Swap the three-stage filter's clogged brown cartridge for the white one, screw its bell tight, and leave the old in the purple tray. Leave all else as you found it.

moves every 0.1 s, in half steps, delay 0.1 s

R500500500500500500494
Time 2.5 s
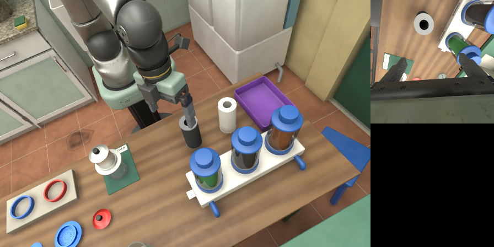C556 R472614331503599484582488444110e417522405

R516498500503520498500
R541496501507552492493
R568496499507572489500
R590494500508576491494
R604492499508576491500
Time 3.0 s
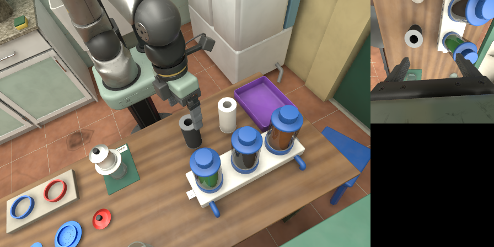C556 R483613331502599487553488416091e421523400

R610492500507578492494
R608490501507578492500
R608492501508578494493
R607492500506578495500
R610492500506578495494
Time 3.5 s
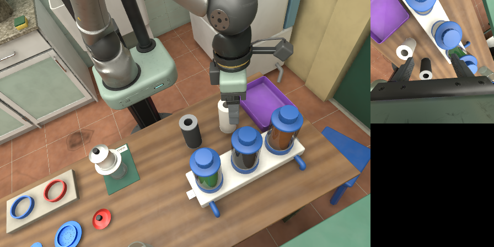C556 R513610331501600493482493402078e438531388

R608490501506578495500
R606492498508578497494
R594492500506578498500
R574494500504578499500
R545496502503556498500
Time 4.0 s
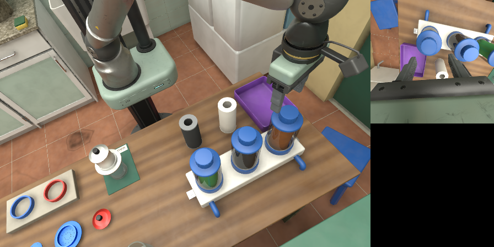C556 R540608331499600499420499440066e462547380

R517498499502524499500
R502498499
hold
hold
R495504497
R487510490
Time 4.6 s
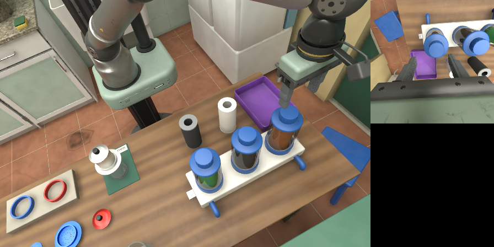C556 R544608331500600500410500456066e468553379

R484524490
R491540495
R499550498
R500550500
R500544500
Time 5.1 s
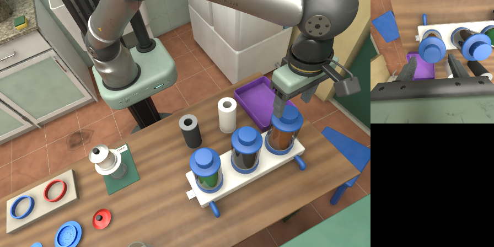C556 R542617330500600500411500455066e466552379

R500534500
R500520500
R500508500
hold
R500500500500500500464
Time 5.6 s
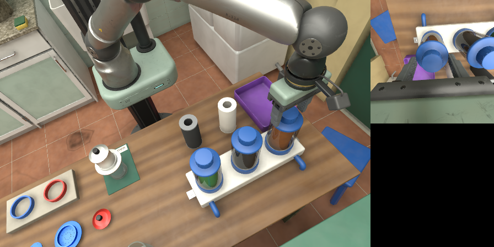C556 R542624330500600500411500455066e467553379

hold
hold
hold
hold
hold
R500500500500482500500
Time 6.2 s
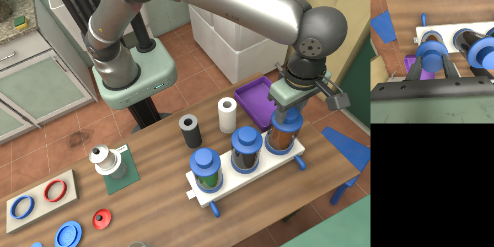C556 R542624330500600500411500455041e467552379

R500500500500458500500
R500500500500430500500
R500498500500408500500
R500498500500400500500
R500498500500398500500
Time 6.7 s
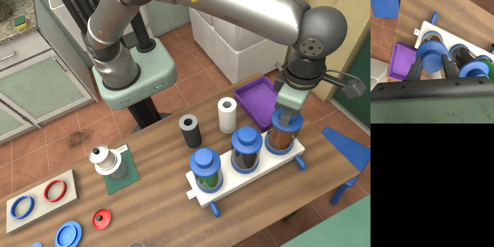C556 R542624330500600500458500409041e465553375

R500498500500398500500
R500498500500398500500
R500498500500400500500
R500498500500400500500
R500498500500400500500
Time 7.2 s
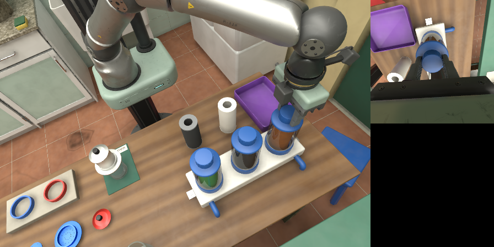C556 R542624330500600500551500414041e462554371

R500498500500400500500
R500498500500398500500
R500498500500398500500
R500498500500400500500
R500498500500400500500
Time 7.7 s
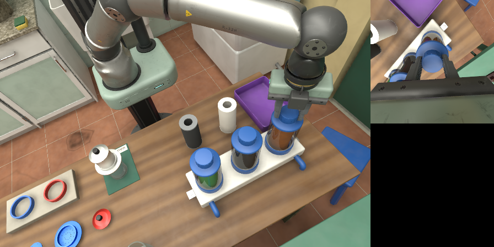C556 R542623330500600500600500492041e459555366

R500498500500398500500
R500498500500406500510
R502500499500442500508
R500500500500480500500
hold
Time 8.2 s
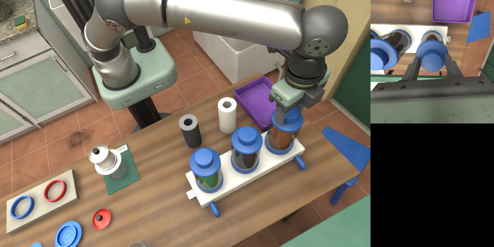C556 R542623330500600500584500554049e458557363

R500500500500508500500
R500502500500546500500
R500502500500586500500
R500498500500604500500
R500498500500606500500
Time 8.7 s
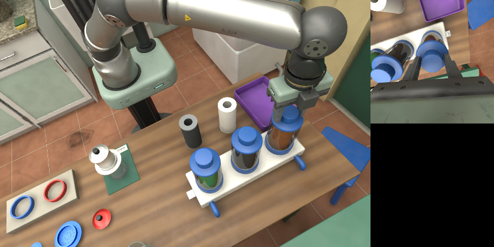C556 R542623330500600500600500503049e459556366

R500500500500606500500
R500500500500606500500
R500500500500606500500
R500500500500606500500
R500500500500606500500
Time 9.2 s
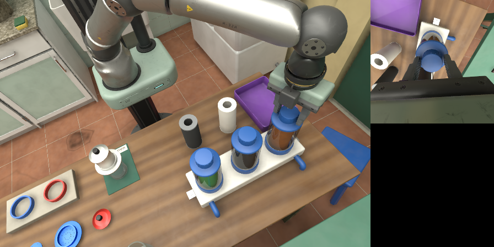C556 R542623330500600500555500417049e462554371

R500500500500606500500
R500500500500606500500
R500500500500606500500
R500500500500606500500
R500500500502606499500
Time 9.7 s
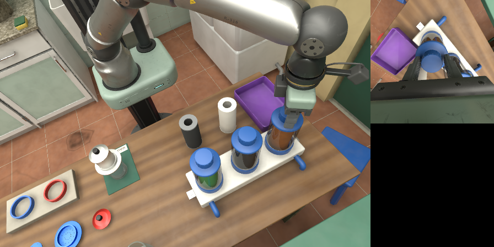C556 R542623330500600500468500405049e464553375

R500500500502606499500
R500500500500606500500
R501500502500606500500
R500500500500606500500
R500500500500606500500
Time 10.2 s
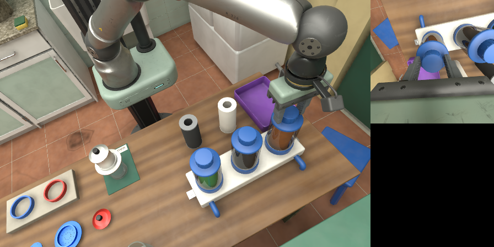C556 R542623330500600500403500477049e467552379

R500500500500606500500
R500500500500606500500
R500500500500606500500
R500500500500606500500
R500500500500598500500
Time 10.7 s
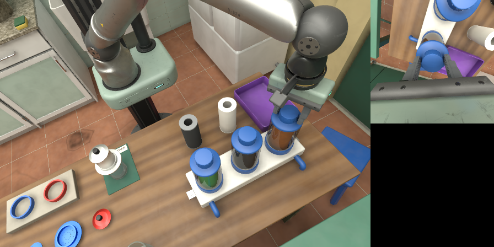C556 R542623330500600500429500570049e470553384

R500500500500562500500
hold
hold
R500500500500500500481
hold
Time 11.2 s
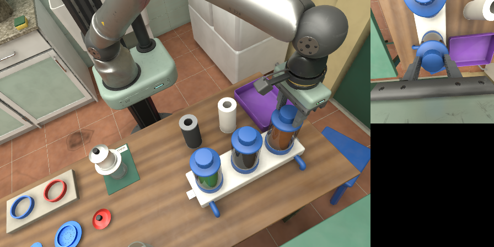C556 R542623330500600500459500591049e472553386

hold
hold
R500500500500492500500
R500500500500454500500
R500500500500414500500
R499500498500398500500
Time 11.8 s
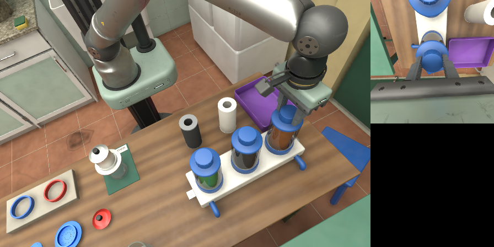C556 R542623330500600500446500584041e471553385

R499500498500394500500
R500500500500392500500
R502500499500394500500
R502500499500394500500
R502500499500394500500
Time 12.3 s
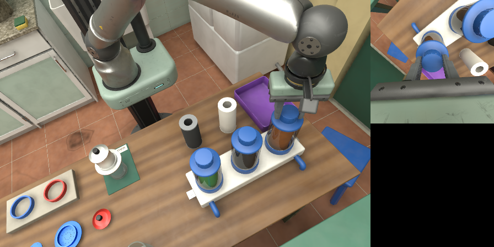C556 R542623330500600500400500501041e468552381

R502500499500394500500
R502500499500394500500
R502500499500394500500
R502500499500394500500
R502500499500394500500
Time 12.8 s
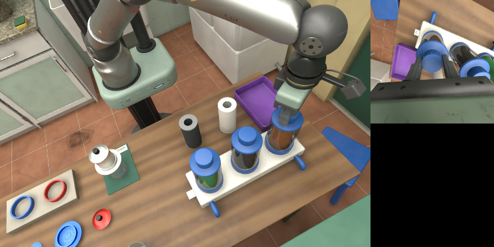C556 R542623330500600500455500411041e464553375

R502500499500394500500
R502500499500394500500
R502500499500392500500
R502500499500392500500
R502500499500394500500
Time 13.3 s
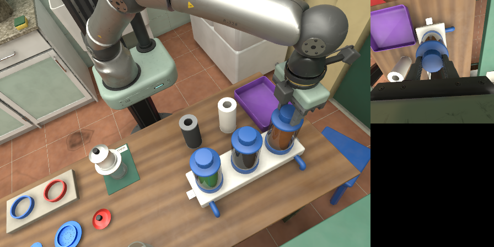C556 R542623330500600500552500415041e462554370

R500500500500394500500
R500500500499394498500
R500500500500394500500
R500500500500394500500
R500500500500394500500
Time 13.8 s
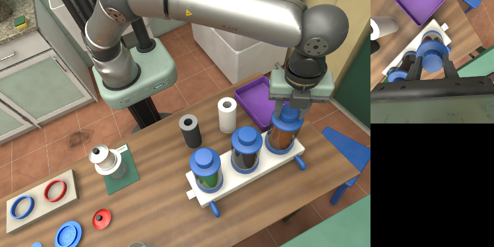C556 R542623330500600500599500489041e460555366

R500500500500402500500
R500500500500438500500
hold
hold
hold
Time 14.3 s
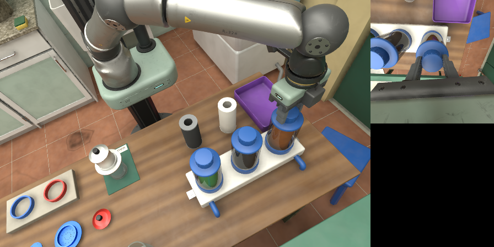C556 R542623330500600500584500554041e458557363

R500500500500500500510
R500500500500500500508
hold
hold
R500500500500524500500
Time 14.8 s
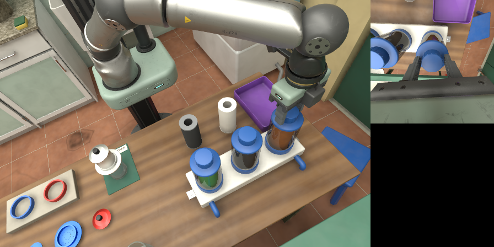C556 R542623330500600500584500554049e458557363

R500500500500568500500
R500500500500596500500
R500500500499604498500
R500500500500606500500
R500498500500608500500
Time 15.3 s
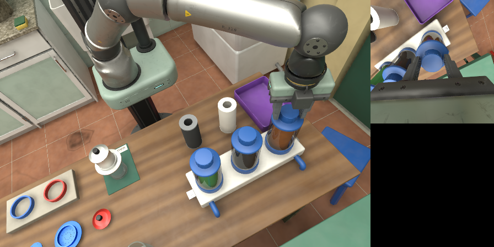C556 R542623330500600500599500483049e459555366

R502500499500608500500
R500500500500606500500
R500500500500606500500
R500500500500606500500
R500500500500606500500
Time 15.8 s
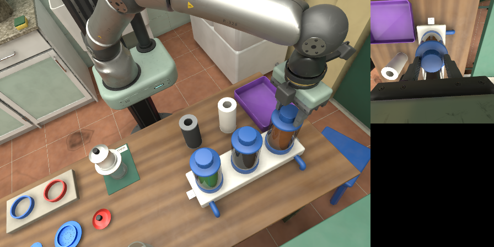C556 R542623330500600500528500404049e463553372

R500500500500606500500
R500498503500606500500
R500500500500606500500
R500500500500606500500
R500500500502606499500
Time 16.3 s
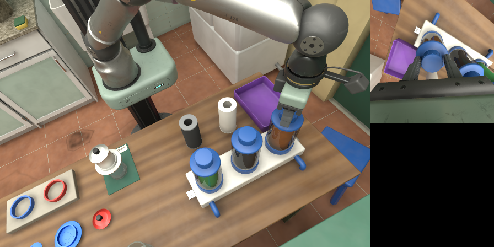C556 R542623330500600500433500425049e466552377

R500500500502606499500
R499500498500606500500
R501500502500606500500
R501500502500606500500
R500500500500606500500
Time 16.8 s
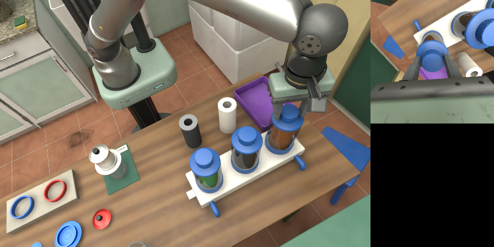C556 R542623330500600500401500517049e469552382

R500500500500606500500
R500500500500606500500
R500500500500606500500
R500500500500582500500
R500500500500538500500
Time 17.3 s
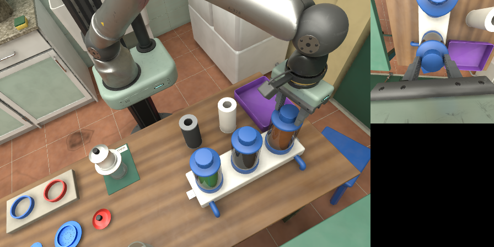C556 R542623330500600500456500590049e472553386

R499500498500510500500
hold
R500500500500498500481
hold
R500500500500500500500
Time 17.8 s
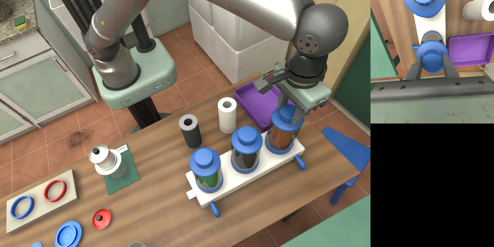C556 R542623330500600500459500591041e472553386

hold
R502500499500476500500
R502500499500434500500
R500500500500406500500
R500500500500398500500
R500500500500396500500
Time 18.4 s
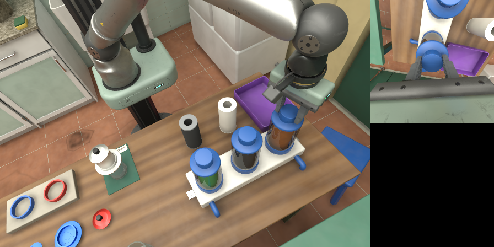C556 R542622330500600500426500567040e470553384

R500500500500396500500
R500500500500396500500
R500500500500398500500
R500500500500398500500
R500500500500396500500
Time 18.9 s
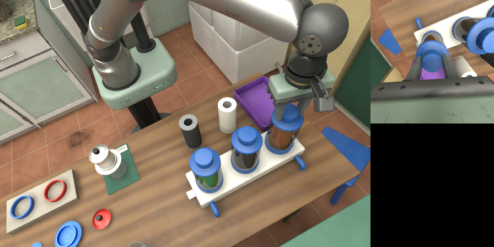C556 R542622330500600500406500466040e467552379

R500500500500396500500
R500500500500398500500
R500500500500398500500
R500500500500396500500
R500500500500396500500
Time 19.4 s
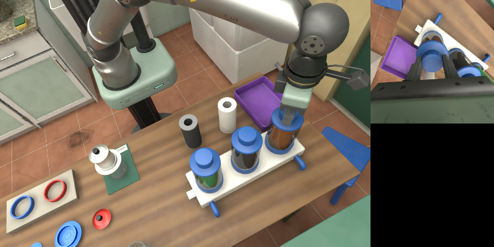C556 R542622330500600500477500403040e464553374

R500500500499398498500
R500500500499398498500
R500500500500396500500
R500500500500396500500
R500500500499396498500
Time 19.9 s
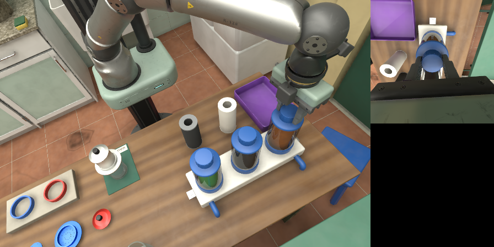C556 R542622330500600500568500427040e461554370

R500500500500398500500
R500500500500398500500
R500500500500396500500
R500500500500396500500
R500498500500412500500
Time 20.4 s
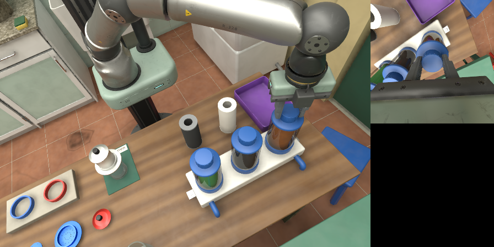C556 R542622330500600500600500506040e459555366

R499492498500438500500
R500490500500466500500
R500494500500486500500
hold
hold
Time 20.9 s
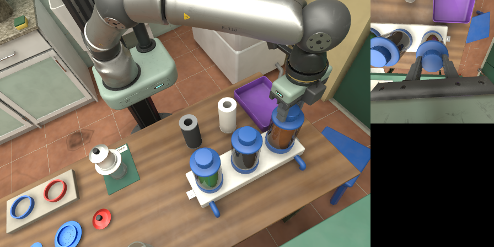C556 R542621330500600500584500554040e458556364

R500498500
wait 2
R500498500
hold
R500498500
hold
R500498500
R500496500500502500500
R500478500500506500500
R500458500500510500500
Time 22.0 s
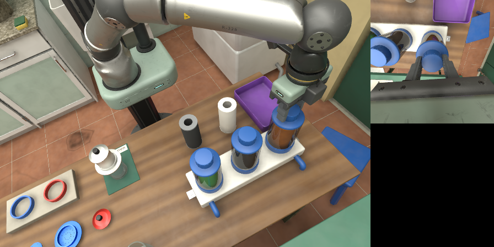C556 R542620330500600500585500553040e458556364

R500434500500520500500
R500416500500530500500
R498408501500534500500
R500408500500534500500
R500424500500534500500
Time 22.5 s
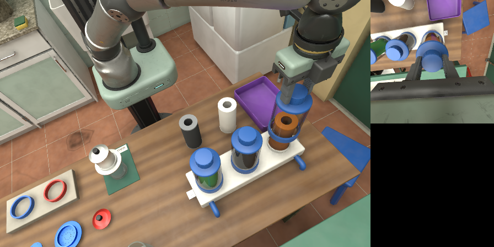C556 R542601330500600500594500534040e461555368

R501444502500532500500
R500468500500520500500
hold
hold
hold
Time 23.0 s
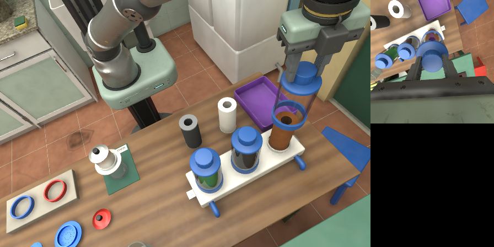C556 R542589330500600500599500513040e466558370

hold
hold
R500500500
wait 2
R485490507500522500500
R468482515500546500500
R444482526499554498500
R425490531500554500500
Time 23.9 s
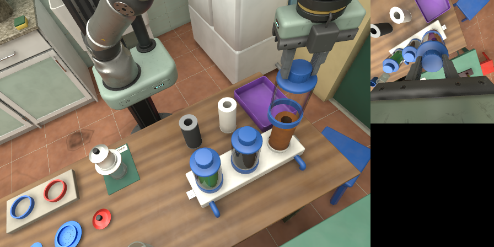C556 R537587332500600500600500491040e456548373

R406494529500554500500
R398498522501554502500
R394500515501554502500
R394500508500554500500
R393500500500554500500
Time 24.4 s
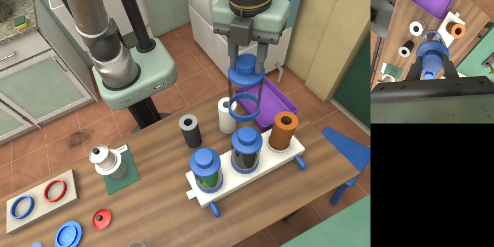C556 R514586338500600500585499447040e435531384

R394498498501554502500
R394500495501554502500
R395500494501554502500
R397508492500554500500
R403518493500554500500
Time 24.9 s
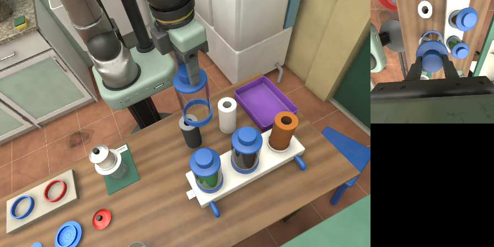C556 R481586337501600500542500409040e417522403

R411530494501554502500
R421542494501554502500
R432558495500552500500
R441572496500554500500
R453586496501554502500
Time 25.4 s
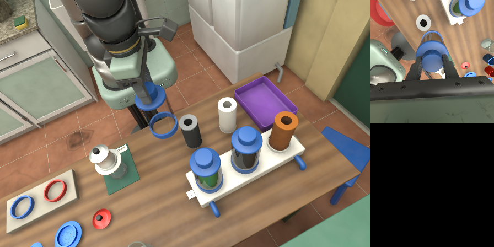C556 R461597336501600500496500400040e413521410

R466596496501554502500
R482600499500554500500
R492600499500552500500
R497584500500548500500
R500564500500542500500
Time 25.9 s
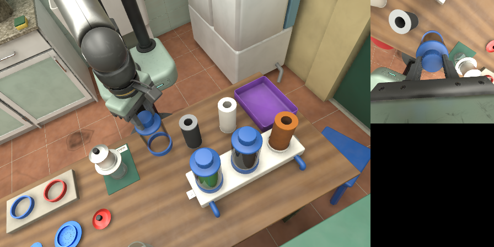C556 R453625335500600500443500418040e414522402

R500544500500524500500
R500530500500508500526
R500514500
hold
hold
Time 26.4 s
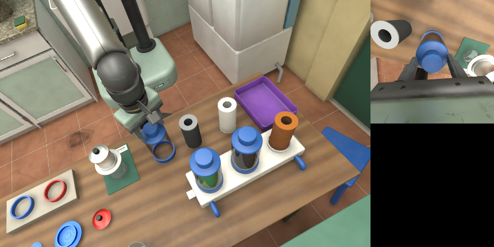C556 R453635335500600500431500428066e416523398

hold
hold
R500476500
R501452502
R510446503493504498500
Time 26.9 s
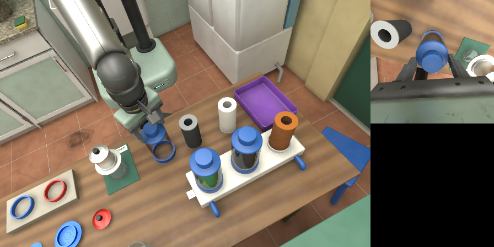C556 R453633335500600500431500427066e415522399

R522454503489508496500
R547464508489510493500
R574476513489510493503
R592490516489510493500
R600498517488510492500
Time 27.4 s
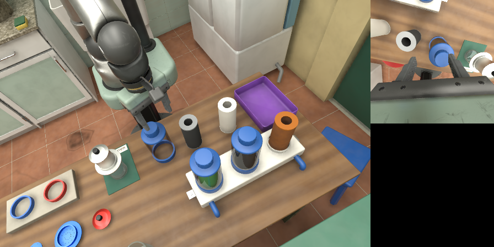C556 R465621337505599491426497433069e415521407

R604504515488510492500
R607504512488510492504
R607506507488510492500
R605506501488510492500
R606506495490510490500
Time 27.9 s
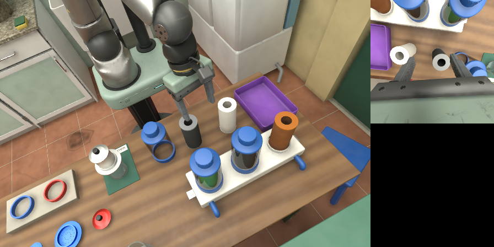C556 R494622340510597479419496441073e424524399

R606504492490510490504
R605504488490510490500
R604504487490508490500
R603504482488508492500
R598504481487510490500
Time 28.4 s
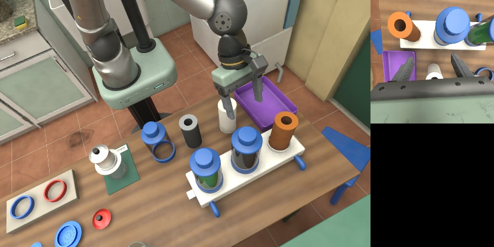C556 R523623337516594468414497449077e442531390

R582504484489510489500
R558502487491508489503e535522490
R531500491494504492500
hold
hold
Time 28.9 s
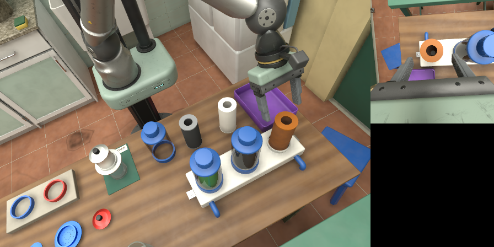C556 R540624334520589460411500455080e450536388

hold
R500500500
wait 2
R503522490
R508544481
R513556474
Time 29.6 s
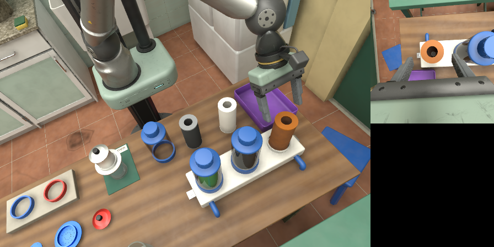C556 R540627332521589460411500455080e452538386

R514556476
R511548479
R508534484
R504516492
hold
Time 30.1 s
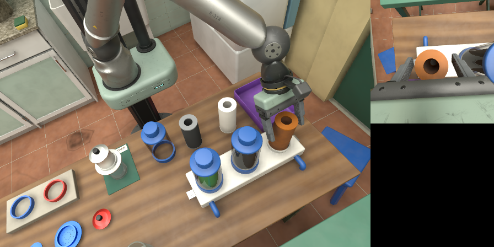C556 R543639327521589460411500455080e458543382

hold
R500500500500500500466
R500500500
hold
hold
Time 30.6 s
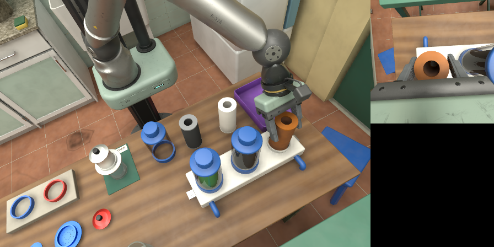C556 R543640327521589460411500455054e458544382

hold
hold
R500480500500500500490
R501462502
R501454507501490502500
R501456514502476503500
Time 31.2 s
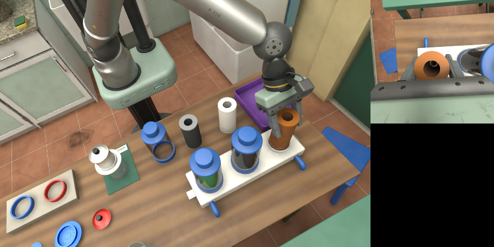C556 R543634327521589460411500454054e457543382

R500464533502470503500
R499480554502468503500
R501496576503466500500
R498508588503466500500
R499514595501466502500
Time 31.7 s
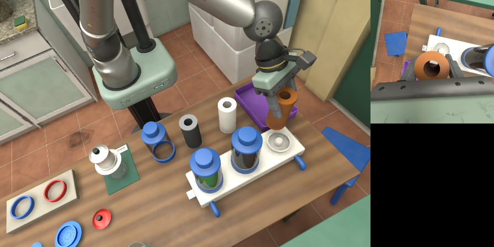C556 R543629341530591470428500430054e449537384

R500516597500464500500
R501518591499464498500
R499516582500466497500
R501512566500466497500e486494496
R500508546498468497500e486498488
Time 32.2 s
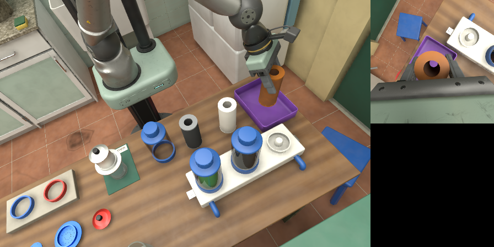C556 R543633366539590481455500411054e445533389

R499504524499482498500
R499500508500494500500
hold
hold
R500524500
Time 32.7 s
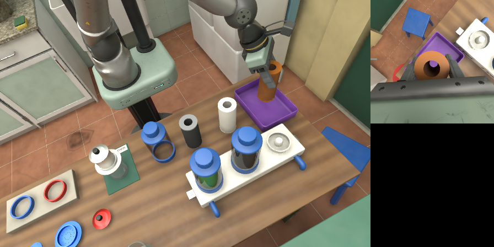C556 R543634370542589485466500406054e443533388

R500548500
R503556500
R501552502
R500542500
R499530498500500500526
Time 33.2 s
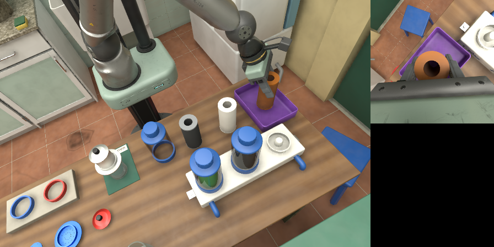C556 R544648370542590485466500406054e450537387

R500514500
hold
hold
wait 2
R490480503
R479458506
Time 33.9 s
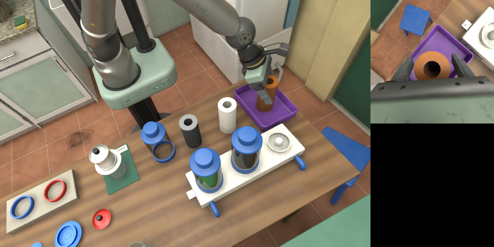C556 R544649370542589485466500406080e450536387

R466440509500504500500
R457434511501508502500
R445440511501510502500
R434454507501510502500
R426474500500510500500
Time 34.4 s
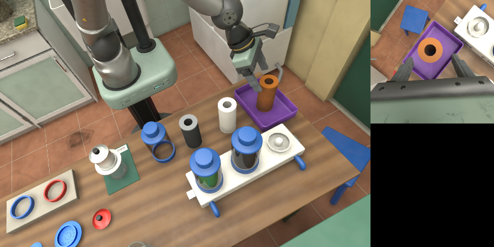C556 R532633373541590483461500408080e433527396

R420490489500510500500
R421498471501510502500
R426500454501510502500
R437504443501510502500
R447506440501510502500
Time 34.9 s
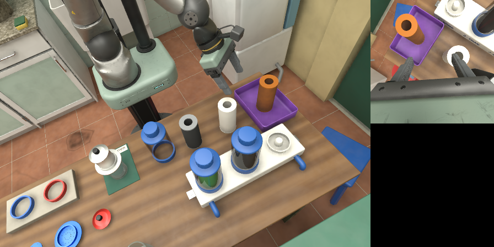C556 R513631367539590480453500412080e422523403

R464512452500510500500
R479516471498510501500
R489512486
R496504495500502500500
hold
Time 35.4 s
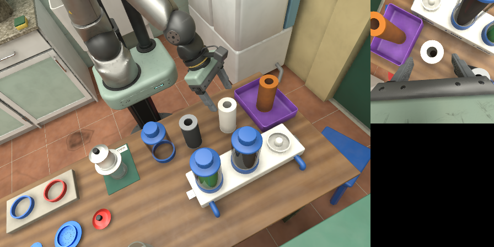C556 R504634356536590477446500416080e421523402

hold
R510522497
R518544494
R524558489
R523556487
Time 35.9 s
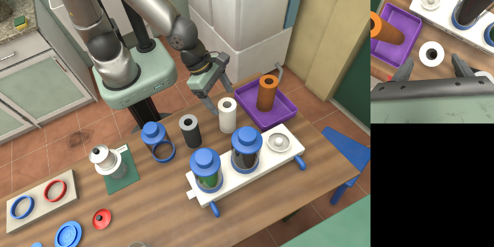C556 R506639355536590477446500416080e424524398

R520548487
R514534492
R506516495
R502504499
hold
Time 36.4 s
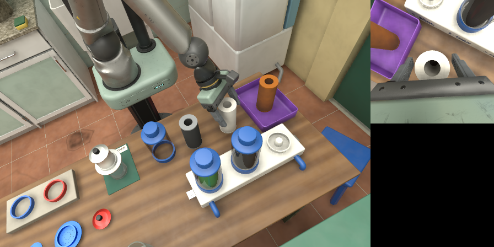C556 R510650353537590477446500416080e435528391

R500500500500500500466
hold
hold
hold
hold
R500500500500500500494
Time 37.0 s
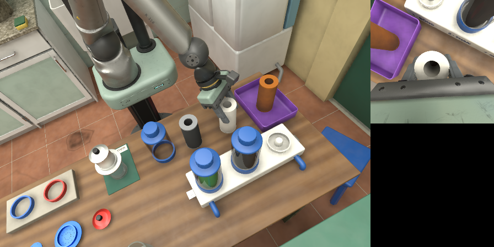C556 R510650353537590477446500416051e435528391

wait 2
R500476500500504500500
R502450496501510502500
R513438487501518502500
R530440476501522502500
R551448462500524500500
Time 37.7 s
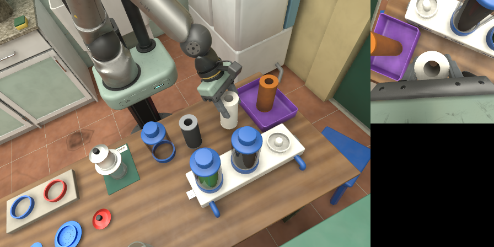C556 R513638350533591473436500423051e431526394

R567460449500526500500e539518472
R578476441500526500500
R581488438500526500500
R581496441497526500500
R575498443497526500500
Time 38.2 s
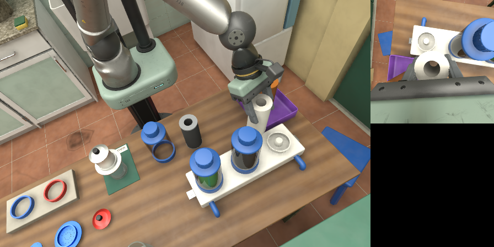C556 R534632334524591466419500441051e446535385

R558498454498526497500
R540500466498524497500
R520498484
R509498495497504500500
hold
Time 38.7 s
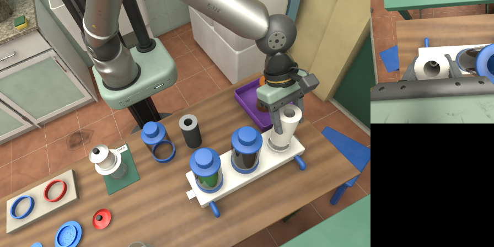C556 R543631327519590461410500455051e456542383

R498500501500500500500
R498502501
R500504500
R501508502
R500510500
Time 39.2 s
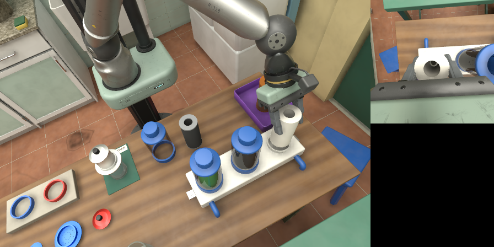C556 R543632327519590461410500456051e456542383

R498512501
R500512500
R500510500
R500510500
R500512500
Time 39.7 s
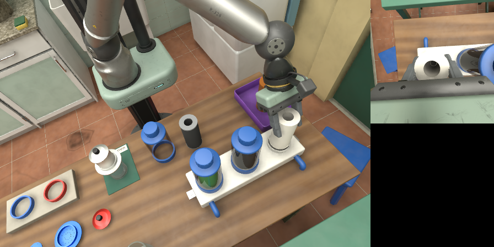C556 R543636327519590461410500455051e457543382

R500512500
R500510500
R500510500
R500512500
R500512500
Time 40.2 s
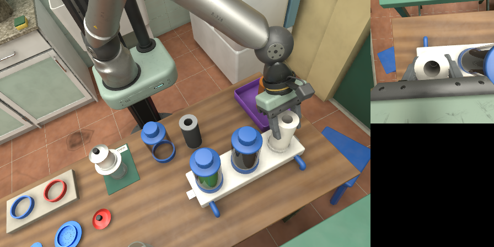C556 R543639327519590461410500455051e458544382

R498508501
R498504501
hold
R500504500
hold
R500500500
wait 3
R500500500500500500529
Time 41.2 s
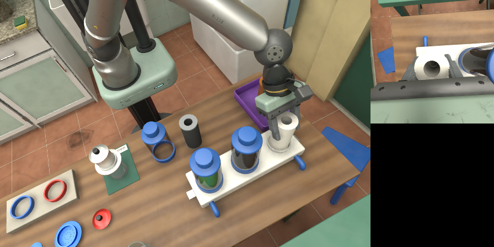C556 R543640327519590461410500455051e459544382

hold
hold
hold
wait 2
R495478509
R489458521501496502500
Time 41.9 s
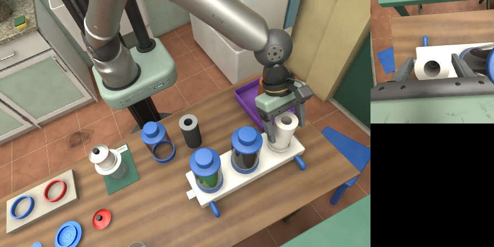C556 R543639327519590461410500456080e458543383

R476448534503486508500
R462452543506478513500
R442460556506472518500
R427474563506472518497
R415484554508472517500
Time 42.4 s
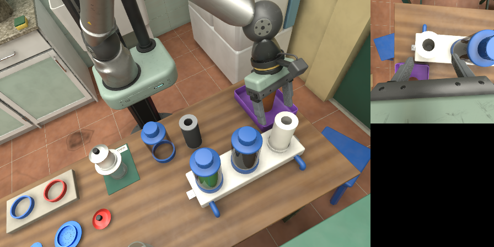C556 R535628337517593467419494442080e448535387

R406490539508470517500
R398490519508470514500
R393490506508470514496
R388490494508470514500
R389490486508470514500
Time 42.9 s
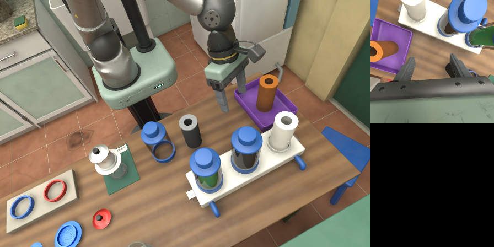C556 R508624346512597477439489421073e429526395

R391490482510470513500
R391490479510470513496
R391490474511470511500
R392488473510468510497
R395488474510468510500
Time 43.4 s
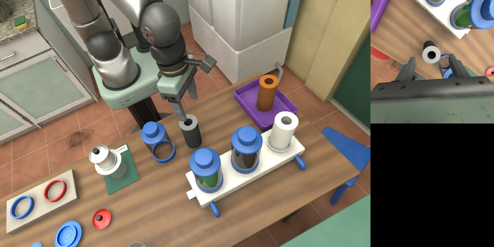C556 R478621341506599488465491407069e417522404

R399490475510468510500
R415492480510468510500
R436494487511470507500
R465496492507482505500
hold
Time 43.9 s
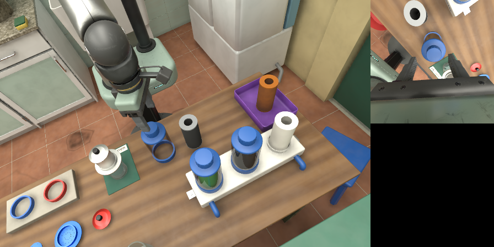C556 R454618336501600499495499400066e413521407

hold
hold
R502522499
R502544499
R502556499
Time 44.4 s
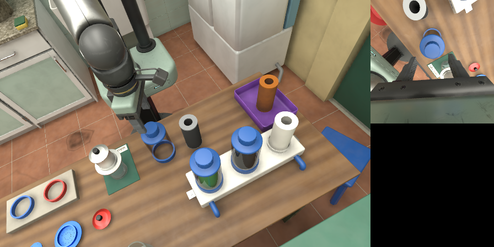C556 R452620335500600500497500400066e413521405

R500556500
R500548500
R502534499
R500516500
R500504500
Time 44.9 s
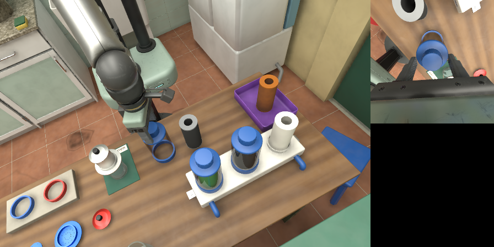C556 R453634335500600500497500400066e415523398

hold
R500500500500500500464
hold
hold
hold
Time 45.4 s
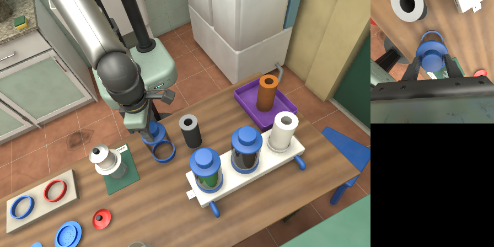C556 R453634335500600500497500400041e415523398

hold
hold
R500474500499488498500
R502446499499474498500
R503418500500464500500
R507402499501456502500
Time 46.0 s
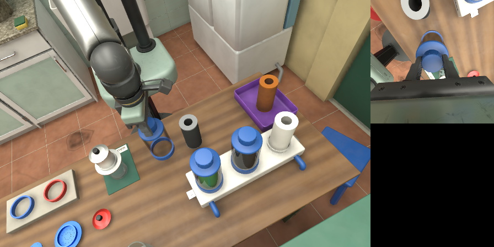C556 R453623335500600500514500401041e413521404

R515394503500452500500
R525396503500450500500
R540404502500450500500
R551416503500452500500
R562432504500452500500
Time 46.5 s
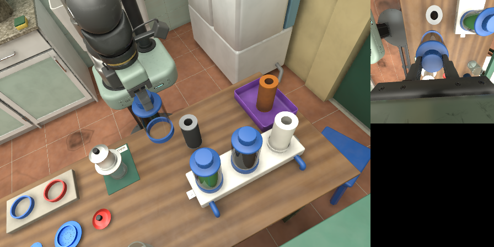C556 R460598335500600500554500416041e412521410

R572446504500452500500
R582462504500452500500
R590472508500452500500
R600484507500452500500
R605494506499452498500
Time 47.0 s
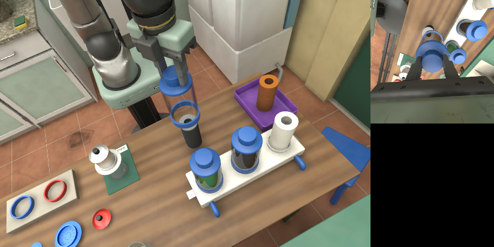C556 R482586337499600500586501449041e417522402

R609500506500452497500
R609500506502452499500
R610500500500452500500e561540429
R610500497499450498500
R607500490499452498500
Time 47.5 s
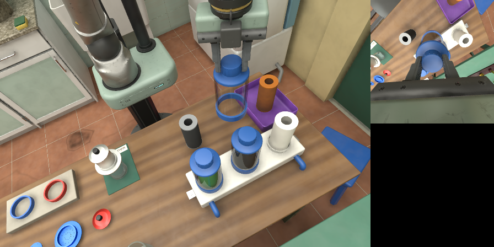C556 R515586337500600500600500498041e435533380

R606500482500452500500
R600502472500452500500
R590506465500452497500
R562512472500452497500
R538518480499456498500
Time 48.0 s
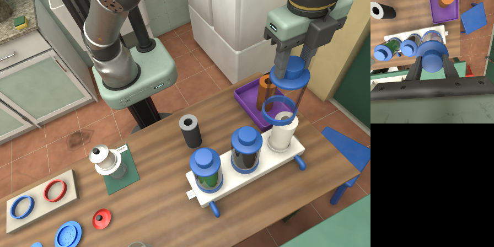C556 R540588331500600501590500543041e462555369

R518510491499472498500
hold
hold
hold
R498522501
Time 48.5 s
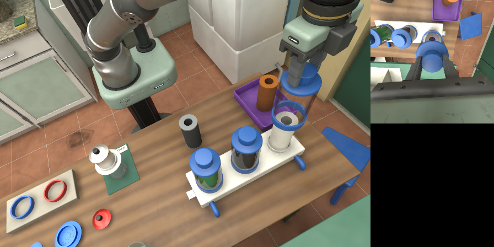C556 R542589329500600500584500554041e465558369

R498550501
R497576500
R500590500500500500500
R500592500
R500584500
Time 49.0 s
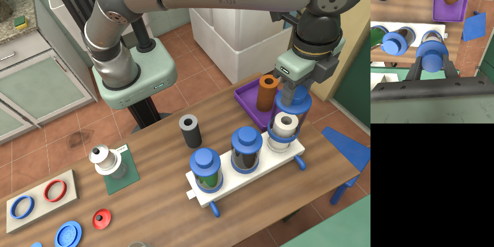C556 R542607330500600500584500554041e459555366

R500564500
R500542500
R500530500
R499524498
R498514501
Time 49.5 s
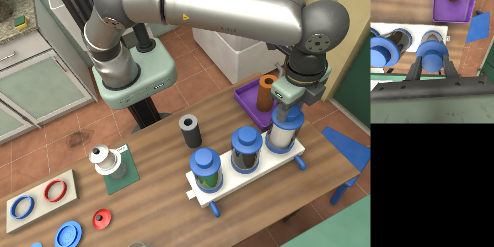C556 R542622330500600500584500554041e458556364

hold
hold
R499504498500524500500
R499504498500550500500
R500504500500576500500
R500504500500596500500
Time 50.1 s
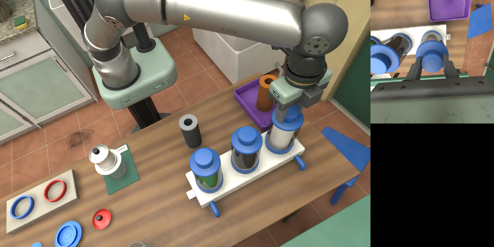C556 R542622330500600500595500531041e459555365

R500504500500606500500
R500504500500606500500
R500504500500606500500
R500504500500608500500
R500504500502608499500
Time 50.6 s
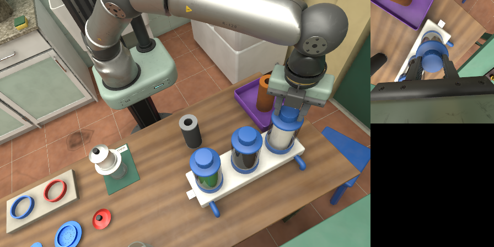C556 R542622330500600500584500446041e461554369

R500504500502608499500
R500504500500608500500
R500504500500608500500
R500504500500606500500
R500504500500606500500
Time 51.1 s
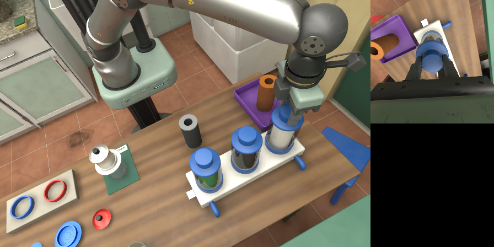C556 R542623330500600500499500400041e464553374

R500504500502606499500
R500504500502608499500
R500504500502608499500
R500504500502608499500
R500504500500608500500
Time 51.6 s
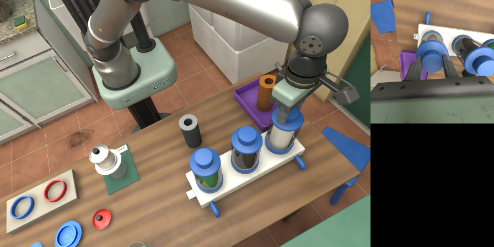C556 R542623330500600500410500456041e467552379

R500504500500606500500
R500504500500606500500
R499504498500608500500
R499504498499608498500
R499504498499608498500
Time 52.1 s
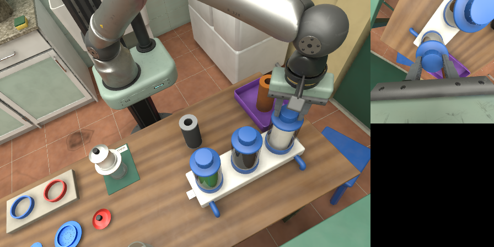C556 R542623330500600500415500552041e470553384

R500504500499608498500
R500504500500608500500
R500504500500608500500
R500504500500600500500
R500504500500562500500
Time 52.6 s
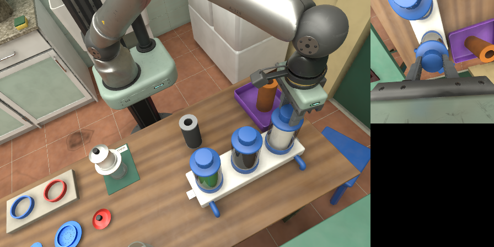C556 R542623330500600500498500600041e474554388

hold
R500502500500504500500
hold
R500500500500500500500
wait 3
R500500500500500500510
R500500500500500500508
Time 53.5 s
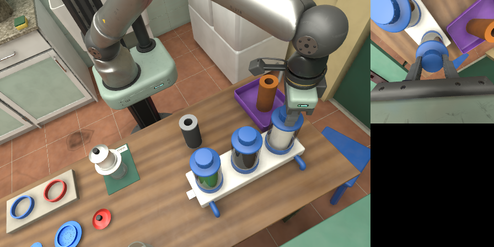C556 R542623330500600500517500599041e474554388

hold
hold
R500500500500496500500
R500502500500466500500
R500502500500428500500
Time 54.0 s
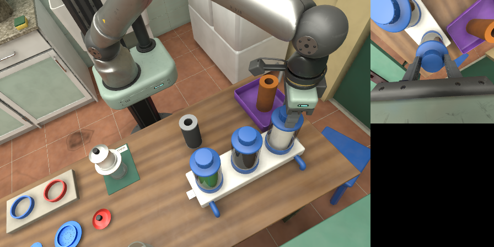C556 R542623330500600500515500599049e474554388

R500502500500406500500
R500500500499402498500
R500500500500402500500
R498498501500402500500
R500500500500402500500
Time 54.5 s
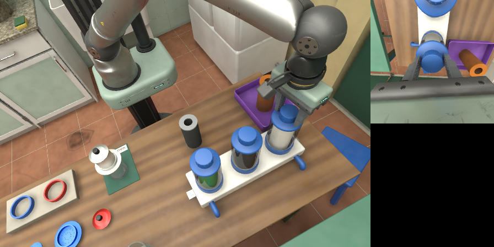C556 R542623330500600500438500579049e471553385

R500498500500402500500
R500500500500400500500
R500500500500400500500
R500500500500402500500
R500500500500402500500
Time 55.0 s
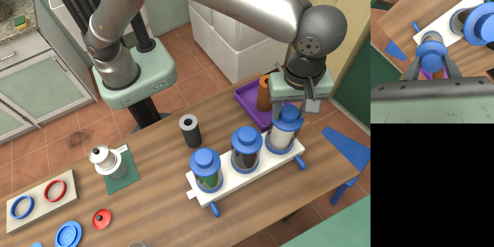C556 R542623330500600500401500486049e467552380

R499498498500402500500
R500498500500402500500
R501500502500402500500
R500500500500402500500
R499500498500402500500
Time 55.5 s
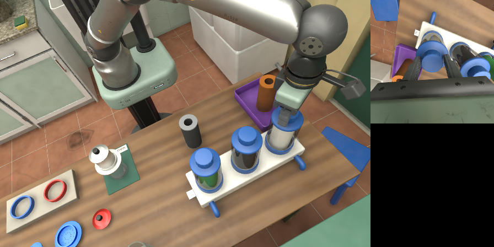C556 R542623330500600500444500417049e465552376

R500500500500400500500
R500500500500400500500
R500500500500404500500
R500500500500436500500
R500500500500476500500
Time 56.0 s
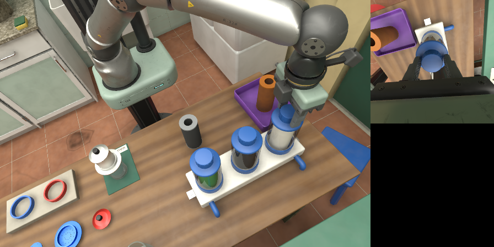C556 R542623330500600500539500408049e462553371

R500500500500496500500
R500500500500500500481
hold
hold
hold
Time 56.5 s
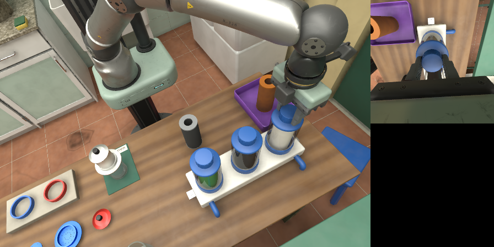C556 R542623330500600500544500410041e462553371

R500500500500502500500
R500500500500534500500
R500500500500574500500
R500500500500594500500
R500500500500598500500
R500500500500598500500
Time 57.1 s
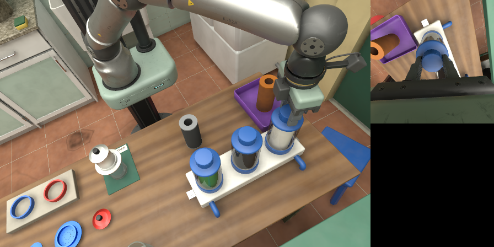C556 R542623330500600500499500400041e463553374

R500500500500598500500
R500500500500600500500
R500500500500600500500
R500500500500598500500
R500500500500598500500
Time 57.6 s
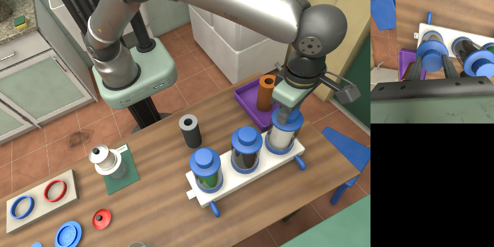C556 R542623330500600500414500450041e467552379

R499500498500600500500
R499500498500598500500
R499500498500598500500
R499500498500600500500
R499500498500600500500
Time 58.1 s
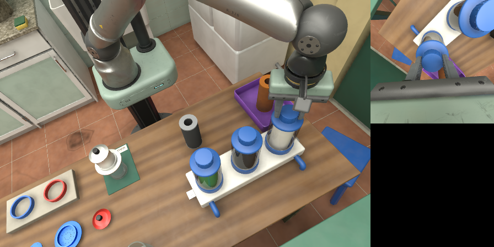C556 R542623330500600500405500531041e469552382

R499500498500598500500
R499500498500598500500
R499500498500598500500
R499500498500598500500
R499500498502596499510
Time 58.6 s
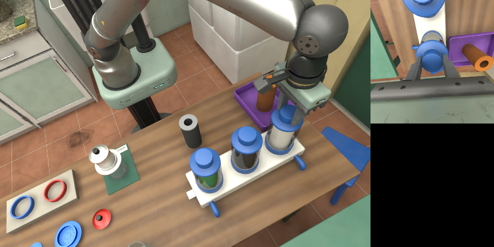C556 R542623330500600500469500595041e472553386

R499500498500566500508
R498500501500526500500
hold
R500500500500496500500
R499502498500466500500
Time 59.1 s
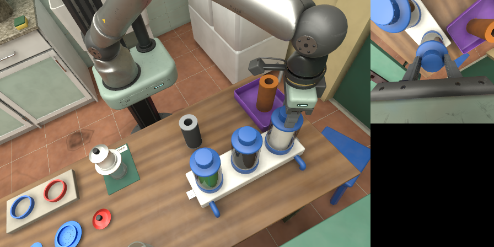C556 R542623330500600500517500599049e474554389

R500502500500426500500
R500498500500406500500
R500500500500402500500
R500500500500402500500
R500500500500402500500
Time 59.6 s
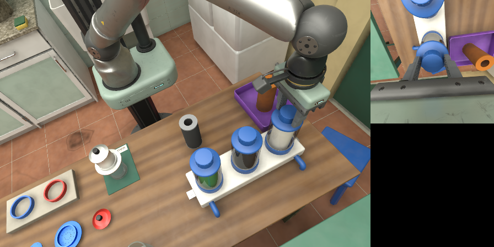C556 R542623330500600500454500589049e471553386

R500500500500402500500
R500500500500400500500
R500500500500400500500
R500500500500402500500
R500500500500402500500
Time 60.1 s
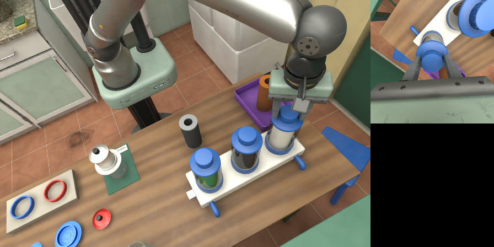C556 R542623330500600500400500505049e468552381

R500500500500402500500
R500500500500402500500
R500500500500402500500
R500500500498402501500
R500500500498400501500
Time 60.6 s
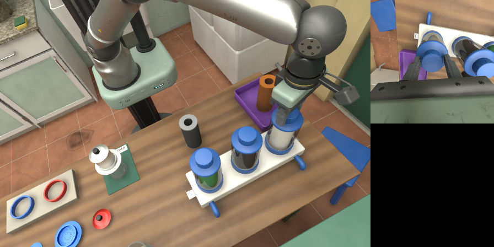C556 R542623330501600500429500429049e465552377

R500500500500400500500
R500500500500402500500
R500500500500402500500
R500500500500404500500
R500500500500436500500
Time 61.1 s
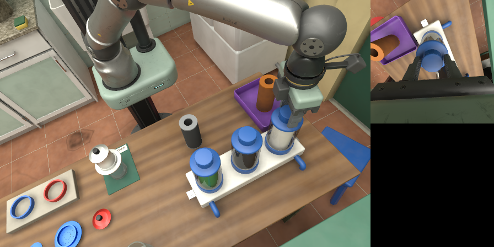C556 R542623330500600500525500403049e462553372

R500500500500474500500
hold
hold
R500500500500502500481
hold
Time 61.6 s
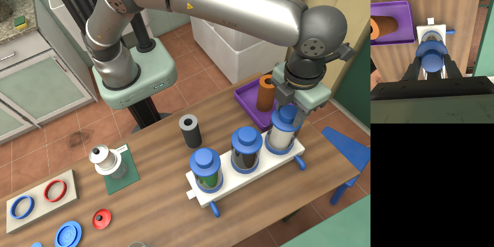C556 R542623330500600500544500410049e462553371

hold
hold
R500500500500502500500
R500500500500536500500
R500500500500576500500
R500502500500598500500
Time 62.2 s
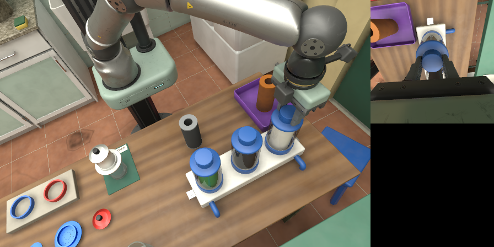C556 R542623330500600500533500406040e462553372

R500502500500602500500
R500502500500602500500
R500502500500602500500
R500502500500604500500
R500502500500604500500
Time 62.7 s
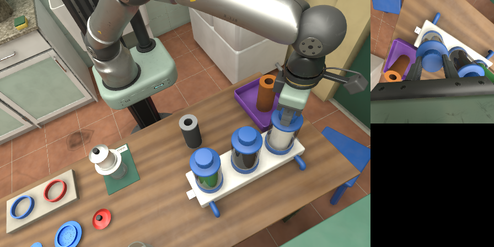C556 R542623330500600500443500418040e465552376

R500502500500602500500
R500502500502602499500
R500502500502602499500
R500502500502604499500
R500502500502604499500
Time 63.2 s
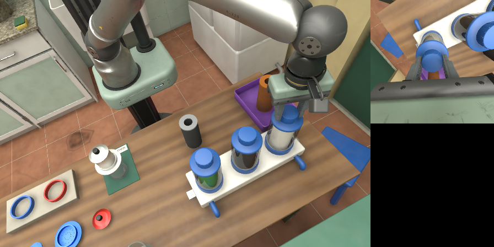C556 R542623330500600500401500512040e469552382

R499502498502602499500
R499502498502602499500
R499502498500602500500
R500502500500594500500
R500500500500580500500
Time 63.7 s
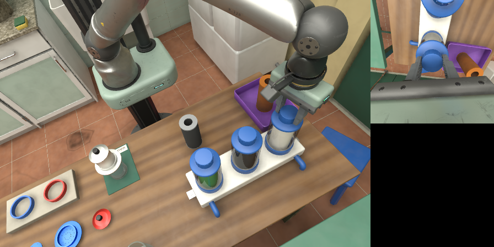C556 R542623330500600500446500584040e471553385

R499500498500568500500
R499500498500560500500
R500500500500552500500
R500500500500546500500
R500500500500534500500
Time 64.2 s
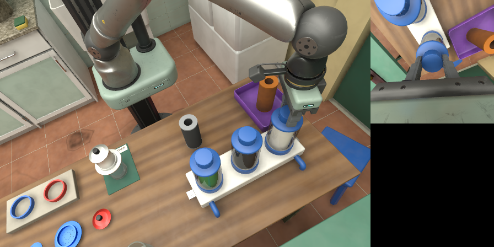C556 R542624330500600500505500600042e474554388

hold
hold
R500502500500506500525
hold
hold
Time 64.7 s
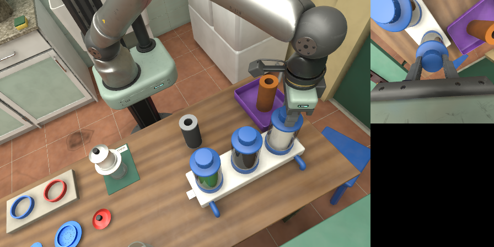C556 R542624330500600500514500599041e474554388

hold
R500498500
R500480500
R500458500500500500504
R498438501495492494500
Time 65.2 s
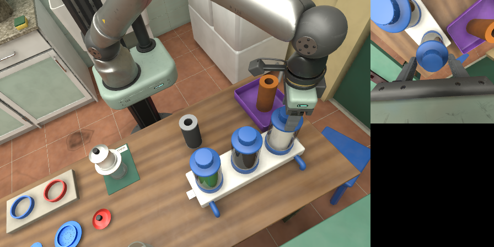C556 R542621330500600500516500599070e473553388

R492430503489484486507
R480432513485480481500
R466444522485478481506
R454458532482476481500
R443468537482476481507
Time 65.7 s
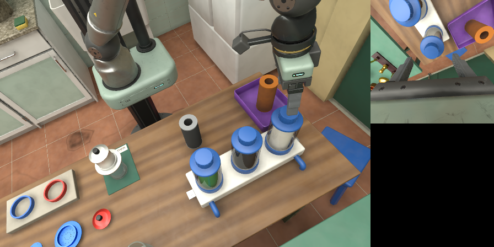C556 R536604333515598490501510599083e456535399

R448476534481478482500
R463484524480480485500
R481492515487486490500
hold
hold
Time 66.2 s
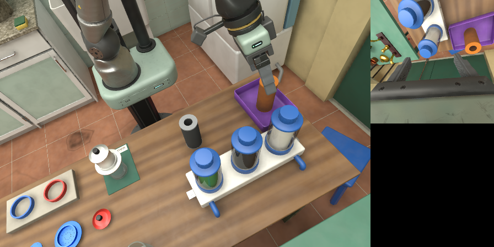C556 R526599340531593479486526596090e439526407

hold
hold
hold
hold
hold
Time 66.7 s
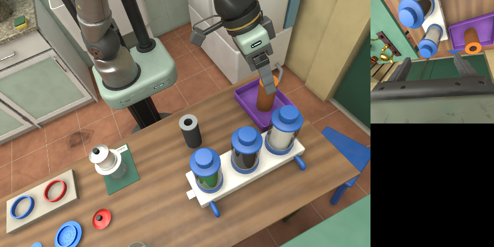C556 R526599340531593479486526596090e439526407

hold
hold
hold
hold
hold
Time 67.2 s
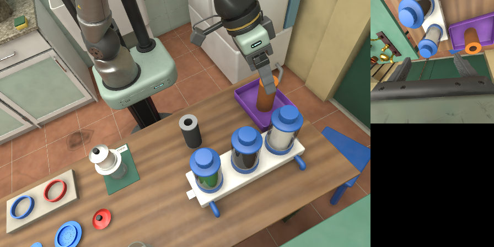C556 R526599340531593479486526596090e439526407

done
